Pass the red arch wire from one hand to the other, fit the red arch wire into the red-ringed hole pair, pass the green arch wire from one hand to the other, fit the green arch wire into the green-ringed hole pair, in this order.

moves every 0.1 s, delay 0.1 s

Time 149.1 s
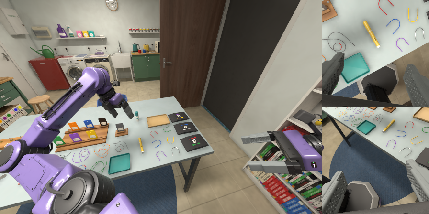C535 R568578300423557529539507592094e620559202 L453589356526596512592480465094e391582299

hold
L502502501501499500500
L505505504502497501500
L512513508505493502500
L518520514508488504460
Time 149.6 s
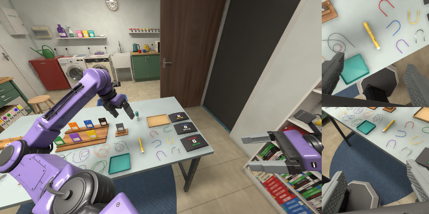C535 R568578300423557529539507592094e620559202 L454590357525596515592481467094e391582299

L524526517510484505460
L526528519511483505460
L527530520512482505462
L527530520512482505500
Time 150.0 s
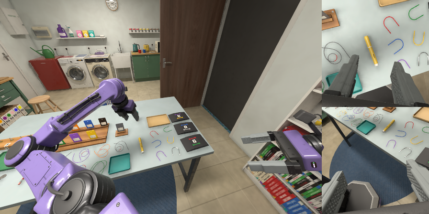C535 R568578300423557529539507592094e620559202 L463599363514594530598490484036e392583302

L527530520512482505500
L528529519512482505500
L528529519513482505500
L527530519513481505500
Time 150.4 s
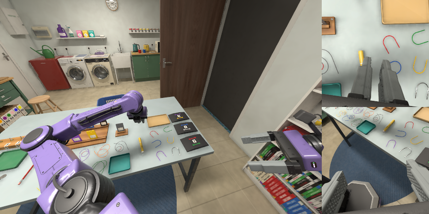C535 R568578300423557529540507592094e620559202 L472610371499589545600498506016e397580311

L527530519513481505500
L527529518512482505500
L527529518512482506500
L526529518512482506500
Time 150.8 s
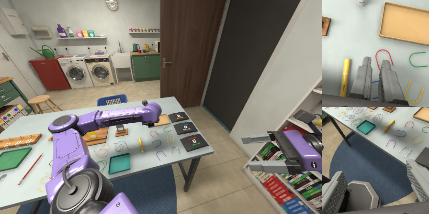C535 R568578300423557529540507592094e620559202 L482621378482581555596502529016e409578325

L526529518513482506500
L526529517513482505500
L524529515512482505500e557510523
L521529513511483505500e553514517
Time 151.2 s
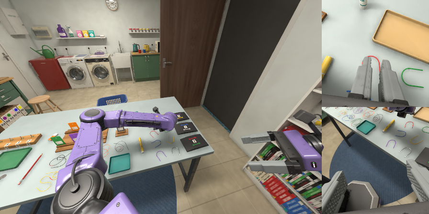C535 R568578300423557529540507592094e620559202 L491632384462570560586503551016e428579337

L515525509510486504500e543513511
L508518505508490503500
L502510501505494502500
L500504500
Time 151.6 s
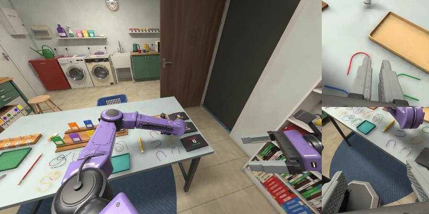C535 R568578300423557529539508592094e619559201 L496640388448561560576500565016e444583342

hold
hold
L500501500
L498506501
L496512502
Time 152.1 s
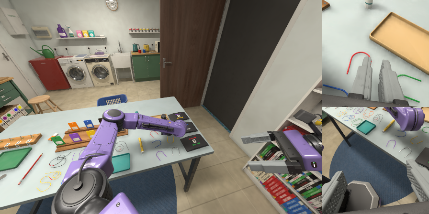C535 R568578300423557529539507592094e620559202 L496641388447560560575500566016e446583342

L494521504499500499500
L492528505
L492529505
L494525504
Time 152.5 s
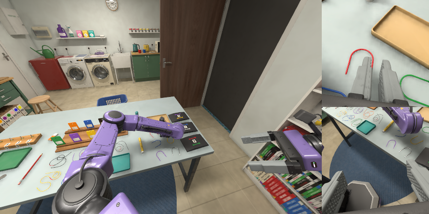C535 R568578300423557529539507592094e620559202 L494649389448561560575500566016e446585342

L497517502500501500500
L499511501
L500505500
hold
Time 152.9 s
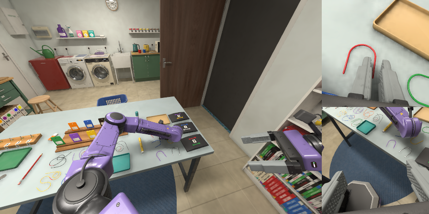C535 R568578300423557529539507592094e620559202 L493655390448561560576500565016e446588342

hold
L500501500500500500484
hold
hold
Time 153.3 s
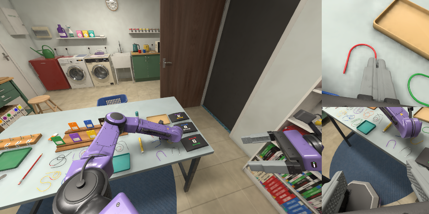C535 R568578300423557529539507592094e620559202 L493655390448560560576500565001e447588342

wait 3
R499501503498501501500 L499497500e496502499
R499503507496503501500 L500492500
R497506514493507502500 L502484499500502501500
R497508520490510503464 L506478497501504503500
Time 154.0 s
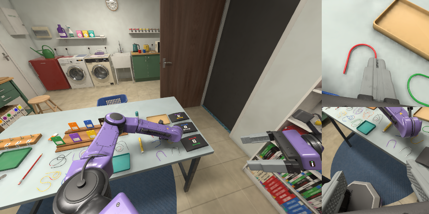C535 R568579301423557528541510591094e619559203 L493655390448561560576500565001e446588342

R496510524487512504500 L512476492502509506500
R496512526486513504500 L519479488503513509500
R496513526486514504500 L523482485504516511500
R496512526486514505500 L525484484504517512500e513499502
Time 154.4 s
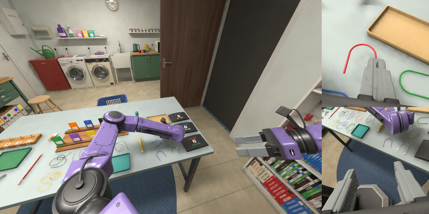C535 R567582309424558530552525582058e618558209 L497647388451556566582504557001e446586342

R496512526486514505500 L526483483504517512500e512502501
R495512527486513505500 L526484483504517512500
R495511527486513504500 L526484483505517512500
R496512527486514504500 L526485482505518512500
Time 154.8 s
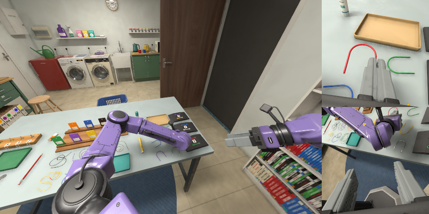C535 R565587319426559532562542566058e614558218 L506641382459546579591515539001e450586343

R496511526487514504500 L527484482504518512500
R496512526486514504500 L527484482504518512500e511498501
R496512526486513504500 L527484482504518512500e512499500
R496511526486514504500 L527485482504518512500e511500500
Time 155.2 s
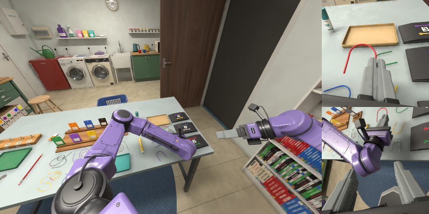C535 R563591329428561534569556545058e610558226 L516635375472536589594527518001e455584343

R495511526486514504500 L527485482504518512500
R495512526486514504500 L527486481505518512500
R495512526486513505500 L528484481505518512500
R495514527486513505500 L528485481504517512500
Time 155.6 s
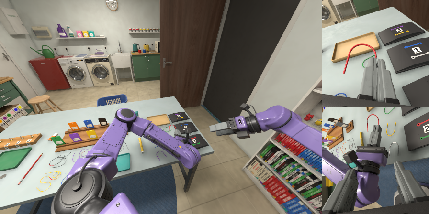C535 R562595338431564534572566522058e603558236 L526629368489528595591542499001e459583343

R492516528487514504500 L528485481504517512500e511489500
R489519528487514504500 L528485481504518512500e510491499
R486521526486514504500 L528485480504518512500
R484522522486513504500 L527486480504518512500
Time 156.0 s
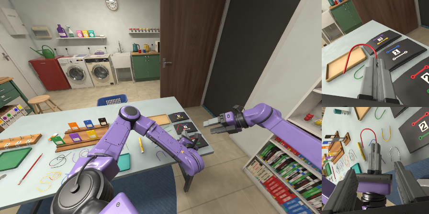C535 R559601348433566534569572497058e593562246 L537624361506522597581556482001e464579343

R484520517486513504500 L527486480504517511500
R486517511488512504500 L525487482504516511500
R490512506491510503500 L520490485503513508500e506488498
R494507503494507502500 L513493490502509506500
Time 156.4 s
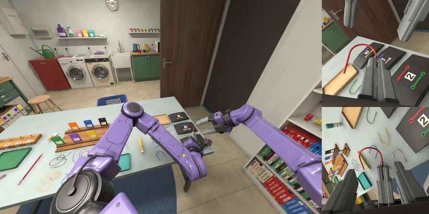C535 R553609355435568532563573473058e583567253 L547619354525520595566568469001e469573342

R496504502 L506497494
L502498498500502501500
hold
hold
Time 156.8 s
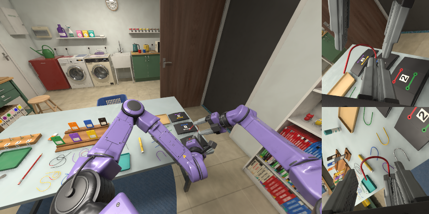C535 R551610356435569533560572465058e582568255 L550616351531520593560572465001e469571342

hold
R498502501
R495505503499500500500
R491510505
R488512506
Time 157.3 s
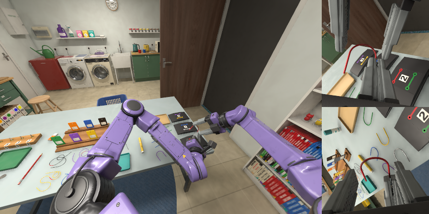C535 R551611357435569533560572465058e581569255 L550616352531520593560572465001e469570342

R489512506
R491509505
R496505503
hold
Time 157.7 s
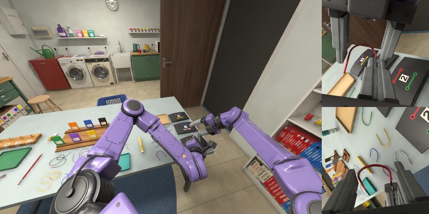C535 R547615359435569532560572465058e576572257 L550617352531520593560572465001e469570342

hold
R500500500500500500478
hold
hold
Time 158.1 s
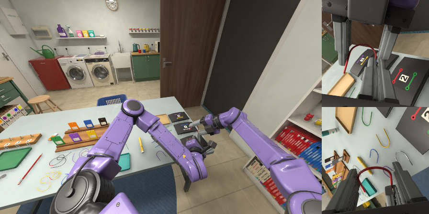C535 R546616359435569532560572465047e575573258 L550617351531520593560572464001e469570342

hold
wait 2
L500499500500500500513
hold
L500500500
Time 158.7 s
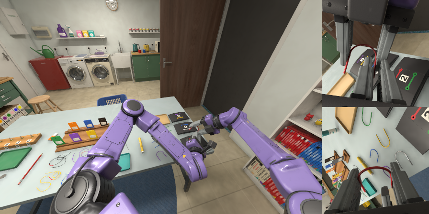C535 R546616359435569532560572465047e575573258 L550616352531520593560572464014e469570342

hold
L500499497
L500497493
L499494486
R500500500501500499500 L498491478
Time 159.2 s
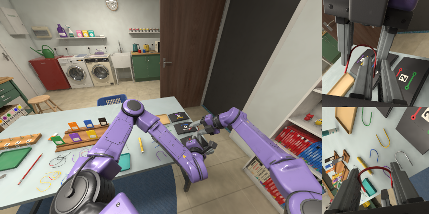C535 R546616359435569532560572465047e575573258 L550616350531520593560572464014e469570342

R501502502503500497500 L497488471e509506499
R503505504507499494500 L496487469e510507499
R505509507511498491500 L493492478498501499500e500505501
R506512510515496488500 L489500494494503497500e484499502
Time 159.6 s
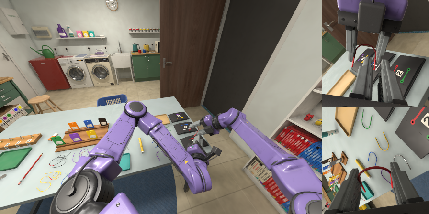C535 R547617360438570535563571469047e576572257 L549612340532520593560572464014e472572342

R506514512517496487500 L483511515489504495500e459494505
R506514513518496486500 L478520534486506494500e436491504
R505513513518496486500 L475525545484508493500e422494498
R506513512518496486500 L475527549483509492500e416498491
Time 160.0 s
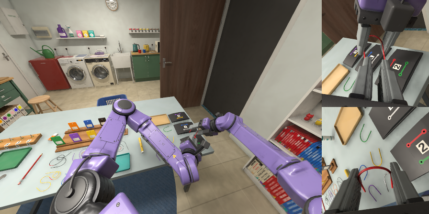C535 R549622364448571547576564487047e581572255 L542616347538530587562562451014e460571343

R506514511517496486500 L475527549482509492500e419507483
R506513511517496487500 L476527549483509492500
R506513512518496487500 L475527550483509492500
R506513512518496486500 L475528550483509492500
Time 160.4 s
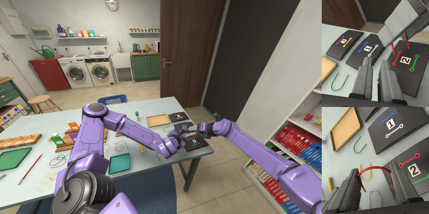C535 R551627369457567560586551505047e584573254 L534627365551544574561543433014e431572338

R506513512518497486500 L474528550482509493500
R506512511518497486500 L474528550482509493500
R506512511518496487500 L475528549482508492500
R506512511518496486500 L477530545483508492500
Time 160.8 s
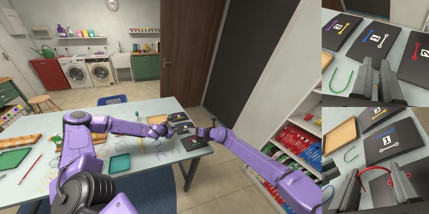C535 R554632373466559573593531519047e586577253 L524637383563553557556521420014e416577330

R505513511517496486500 L482528537485507493500
R505515510517496486500 L488521526489505494500
R504516508516497488500 L493511516494503496500
R503515505513497491500 L496505507
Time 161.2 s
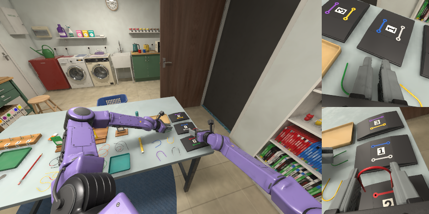C535 R555636377470549582595512528047e586583253 L519646394571556543550502413014e419573331

R502510502509498494500
hold
hold
R500500500
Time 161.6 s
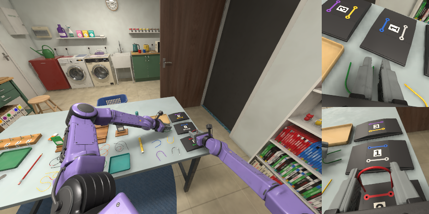C535 R556641378472541587595499531047e585591252 L517647396572556541549500413014e421569333

hold
hold
R500503500
R499505500
R498509500
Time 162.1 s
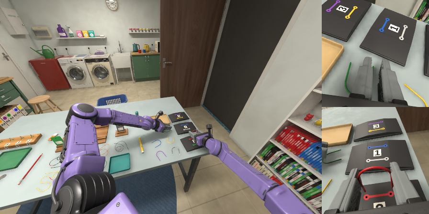C535 R556641378472541587595500531047e585592252 L517647396572556541549500413014e421570333

R497511500501500500500
R498511500
R499510500
R500508500
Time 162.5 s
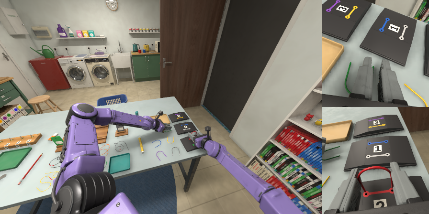C535 R555645378472540587595499531047e584596252 L517647396572556541549500413014e421570333

R499507500
R500506500
R500504500
hold
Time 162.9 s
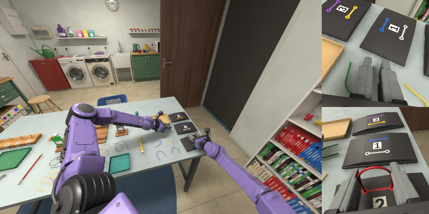C535 R555648379472540587595499531047e582599252 L517647396572556541549500413014e421570333

L500500500499500500500
hold
hold
hold
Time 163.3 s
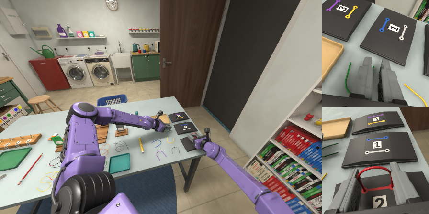C535 R555648378472540587595499531047e582600252 L517647396572556540549499413014e422569333

R500501500
R500503500
R500506500
R500507500
R500507500
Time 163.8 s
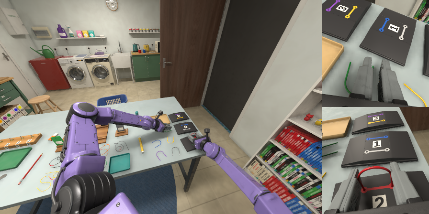C535 R555649379472540587595499531047e582601252 L517647396572556540549499413014e422568333

hold
hold
hold
R500503500
R500502500
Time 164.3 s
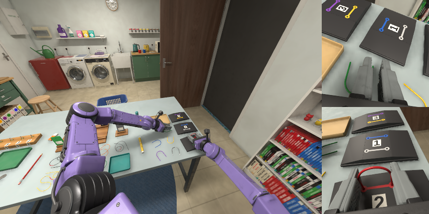C535 R555650379471539587595499531047e581602252 L517647396572556540549499413014e422569333

R500500500
R500498500
hold
hold
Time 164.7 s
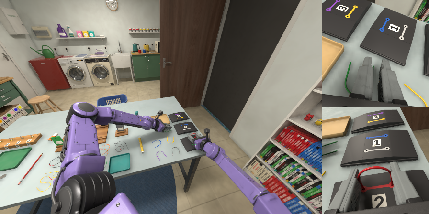C535 R555649378472540587595499531047e581602251 L517647396572556540549499413014e422568333

hold
hold
hold
R500502499 L503505502
R500503499 L507510503501500500500
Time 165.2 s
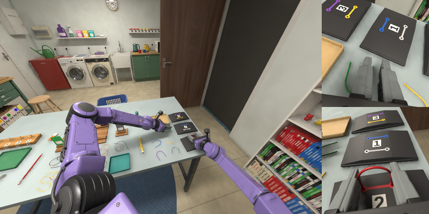C535 R555649378472540587595499531047e581601251 L517647396572556540549499413014e422568333

R501504500 L511517505
R501503500 L511519506
L508517505
L504512503
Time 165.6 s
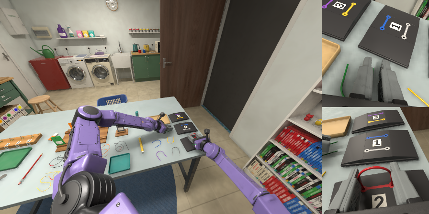C535 R555650379471540587595500531047e581602251 L521652398572556540549500413014e425575335

L501506501
hold
hold
R501503500499500499511 L500501500500500501486
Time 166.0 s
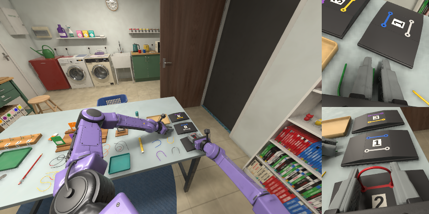C535 R555650379471540587595500531047e581602251 L522655399572556541549500413014e425578336

hold
hold
hold
hold
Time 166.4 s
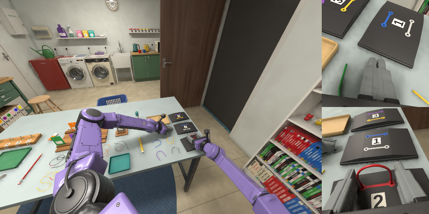C535 R555650378472540587595499531058e581602251 L522655398572556541549500413001e425578336

hold
R500495498 L501497500
R501490495 L501492500
R503481489501500500500 L503483499498499499500
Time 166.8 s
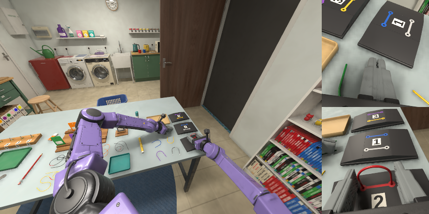C535 R555649378472540587595499531058e582601251 L522655398572557541549500413001e425577336

R505475483 L505478497495497498500
R507472479500499499500 L509478495490494498500
R508474479500498497500 L513484493486491497500
R506478484501497495500 L516488493483489497500
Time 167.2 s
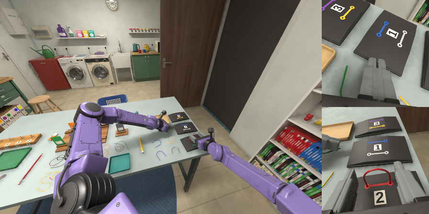C535 R557640372472540587595498532058e590585251 L524648397571558539553492416001e427570336

R505483490502495493500 L517491492482488496500
R503488494502494492500 L518491492482488496500
R504490495503494492500 L518492490481487496500
R503491495503494492500 L519491491481487496500
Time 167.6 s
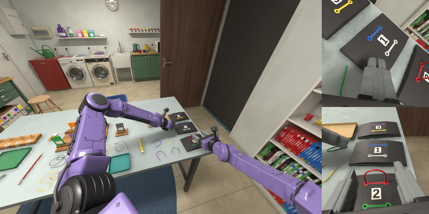C535 R559635368470540587592489537058e594576248 L530644394569563536564471429001e435560337

R504491495503495492500 L518490491482487496500
R503491495502494492500 L518489492482488497500
R504490496503494492500 L517490491482488496500
R503492496503494493500 L518490491481488496500
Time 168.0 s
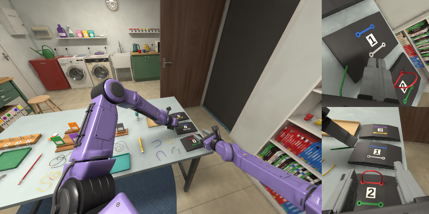C535 R560631367468540586588478543058e597576245 L537641391567567531572452449001e454545335

R504491496503495492500 L518491491481487496500
R503491496503495492500 L519490491481488496500
R503490496503495492500 L518490491482488496500
R503492495502494492500 L518490490482488496500
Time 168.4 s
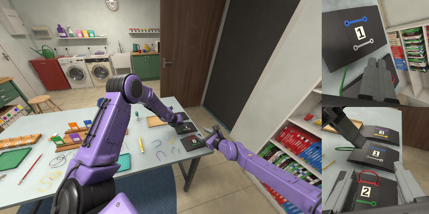C535 R562628366467540585582468548058e601579242 L543637388566571525575439474001e472537328

R503491495503494492500 L518490491482487496500
R504491495503494492500 L519490491481487496500
R504491496503494492500 L519490491481487495500
R504491496503495492500 L518490491481488495500
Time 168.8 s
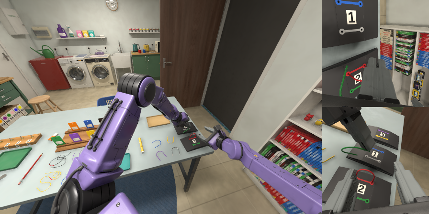C535 R563625364464541584574458552058e604582239 L550633385566572519574432501001e483535323

R503492496503495492500 L518491490481488496500
R502491496503495492500 L518490491481488496500
R503491496502494492500 L519490491482487496500
R503493498502494492500 L519489491482487495500
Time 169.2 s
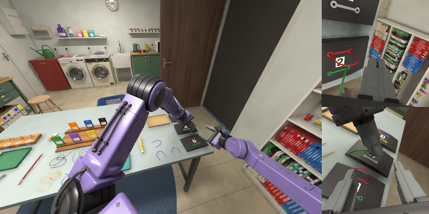C535 R564622362463542583566448555058e605582237 L557630381568572512567432529001e491535318

R501495501502494493500 L518489491482488495500
R498499505502495494500 L515490492484490496500
R496501507502496495500 L512493494487492497500
L508496496492495498500
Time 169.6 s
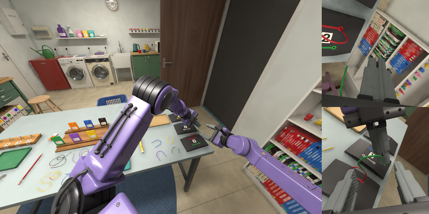C535 R564620363461543581557442558058e605584237 L563626378570571507558438553001e495535315

hold
R500500500
hold
hold
R499502504500498499500
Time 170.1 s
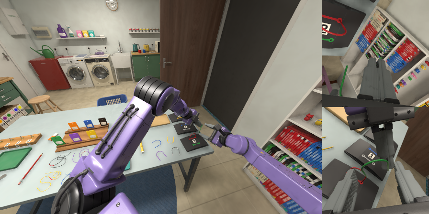C535 R564621364461543581555440558058e604585238 L565625378571570506555440558001e496536315

R498504507500496498500
R496507511499493497500
R495509513499491497500
R495508511499492498500
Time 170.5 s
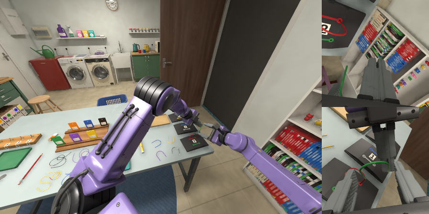C535 R563622367457545578550439562058e602588241 L565625378571570506555440558001e496536315

R497506508500495499500
R499502503500498499500
R499501501
hold
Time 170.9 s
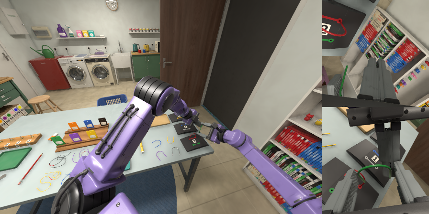C535 R562624369453546575545439565058e596592245 L565625378571570506555440558001e496536315

R500500500500500500478
hold
hold
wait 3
L499500500500500500512
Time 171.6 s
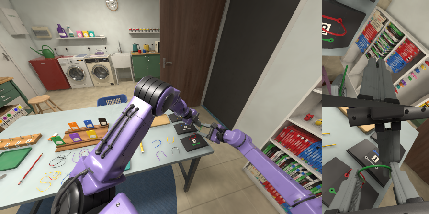C535 R562624370453546575544439565047e596592245 L565625378571570506555440558001e496536315

hold
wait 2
L499499500
L496497501
R500501500499501501500 L489493502
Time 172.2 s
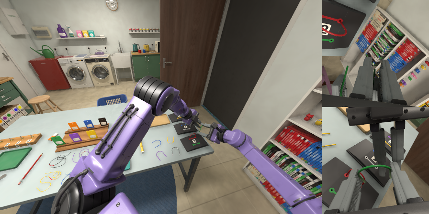C535 R562624369453546575545439565047e596592245 L565625378571570506555440558013e496535315

R499503499497504503500 L481488503
R499505498495507505500 L475483504e483486499
R499507496493511508500 L471481505e482485499
R499510496491513510500 L473482505e483486498
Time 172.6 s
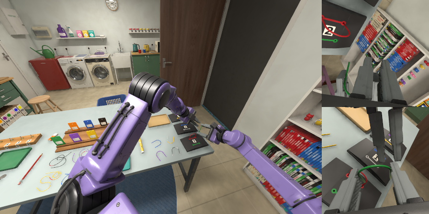C535 R562625369455547576549442565047e596591245 L559622379571570506555439558013e492532314

R498511496490515512500 L478485504
R498512496490515512500 L485491503
R499511496490516512500 L492495502
R499512495490516511500e499475503
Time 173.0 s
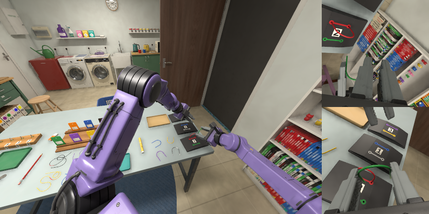C535 R561629368462550578568458561047e598587244 L550616380571570506555439558013e487528314

R498512495490516512500e496473506
R498512495489515512500
R498513495489515512500
R498514495489515511500
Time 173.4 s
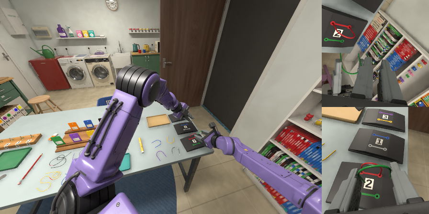C535 R561634366469555578584477550047e597578246 L549616380571570506555440558013e487528314

R498516496490515511500
R499516497492513509500
R500513498494510507500
R500509499496506504500
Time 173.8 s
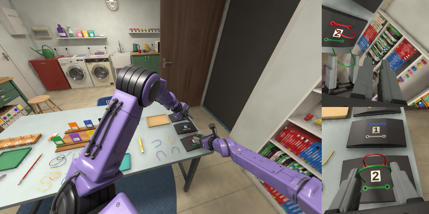C535 R560639365475561576594494535047e593572249 L549615380571570506555440558013e487528314

hold
hold
R500500499
hold
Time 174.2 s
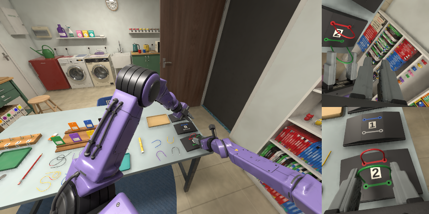C535 R560642364477563575595499530047e591572250 L549615380571570506555440558013e487528314

hold
R500502500
R499505499
R498508499500499501500
R498510499
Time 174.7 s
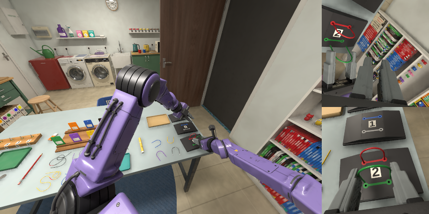C535 R560643364477562575595499530047e591572250 L549615380571570506555440558013e487528314

R499510499
R499509499
R499508500
R500507500
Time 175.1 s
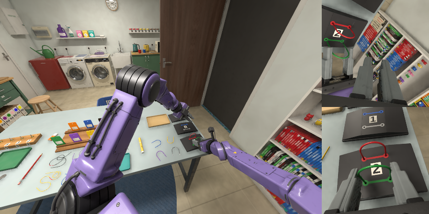C535 R559646364476562574595500531047e591575250 L549615380571570506555440558013e487528314

R500506500
R500504500
hold
hold
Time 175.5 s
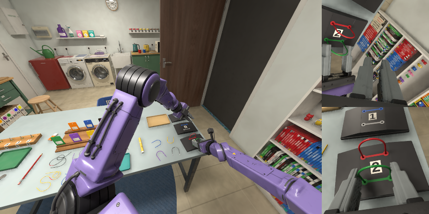C535 R559648364476562575595500531047e591577250 L549615380571570506555440558013e487528314

hold
R500502499
R500504499
R500506499
R500507500
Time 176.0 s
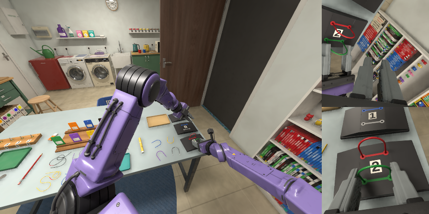C535 R559649364476562575595499531047e591577250 L549615380571570506555440558013e487528314

R500506500
R500505500 L500500500
hold
hold
R500502500
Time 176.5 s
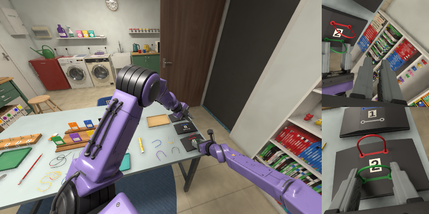C535 R559650364476562575595500531047e591578251 L549615381571570506555439558013e487528314

R500501500
R500499500
R500497500
hold
hold
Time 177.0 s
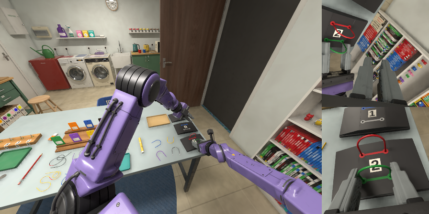C535 R559650364476562574595500531047e591578250 L549615380571570506555440558013e487528313

hold
hold
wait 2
R501499499
hold
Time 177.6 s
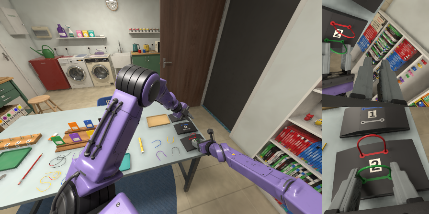C535 R559650364476562574595500531047e591577250 L549615380571570506555440558013e487528313

hold
R500499500
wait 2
R500501500
R500503500
R500503500
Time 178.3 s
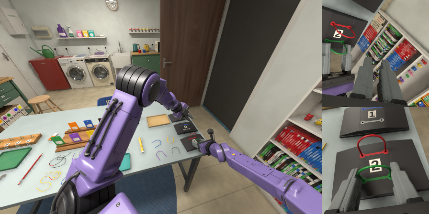C535 R559650364476563574595500531047e591577250 L549615380571570506555440558013e487528313

R500502500500500500511
hold
hold
hold
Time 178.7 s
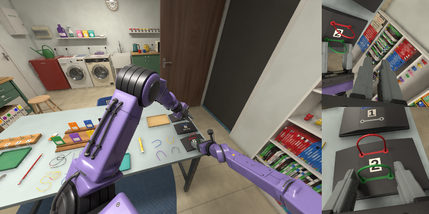C535 R560650364476562574595500531058e591578250 L549615380571570506555440558013e487528314

hold
R500497498
R501493496
R503485492
R504478488
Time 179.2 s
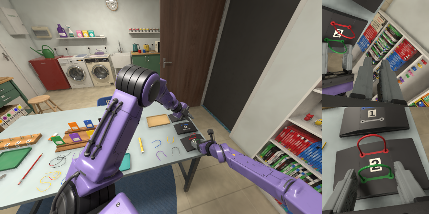C535 R560650363476562574595500531058e591577250 L549615380571570506555440558013e487528313

R504471485e506463491
R504468483e506461488
R504465483e507463485
R505466483
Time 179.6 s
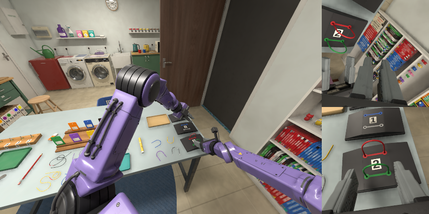C535 R561640359476562575595499531058e593565247 L549616380571570506555440558013e487528314

R505467483
R504470484
R503476487
R502484492
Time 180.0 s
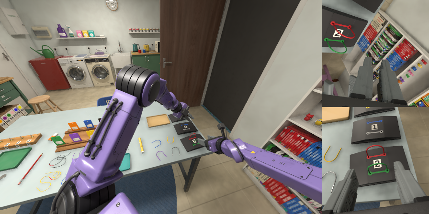C535 R563628353476562575595499531058e596554240 L549615380571570506555440558013e487528314

R501492496
R500497498
hold
hold
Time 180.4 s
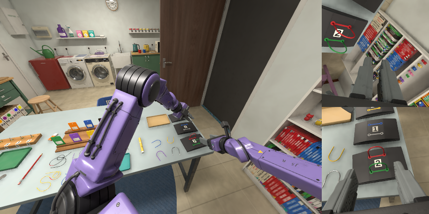C535 R564624350476562574595499531058e598552238 L549615380571570506555440558013e487528314

hold
hold
hold
R500501500
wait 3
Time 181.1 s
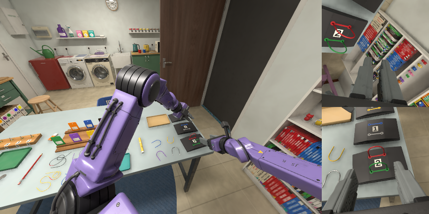C535 R564624350476562574595500531058e598552238 L549615380571570506555440558013e487528314

hold
hold
hold
hold
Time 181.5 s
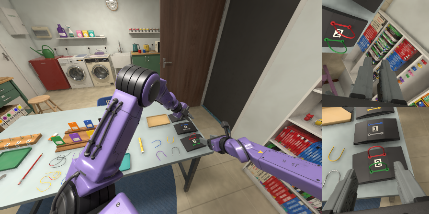C535 R564624350476562574595500531058e598552238 L549615380571570506555440558013e487528314

hold
hold
hold
hold
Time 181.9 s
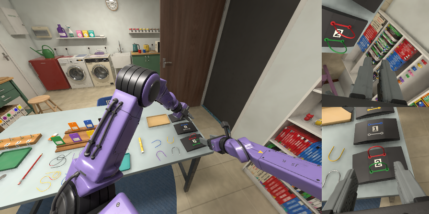C535 R564624350476562574595500531058e598552238 L549615380571570506555440558013e487528314

done
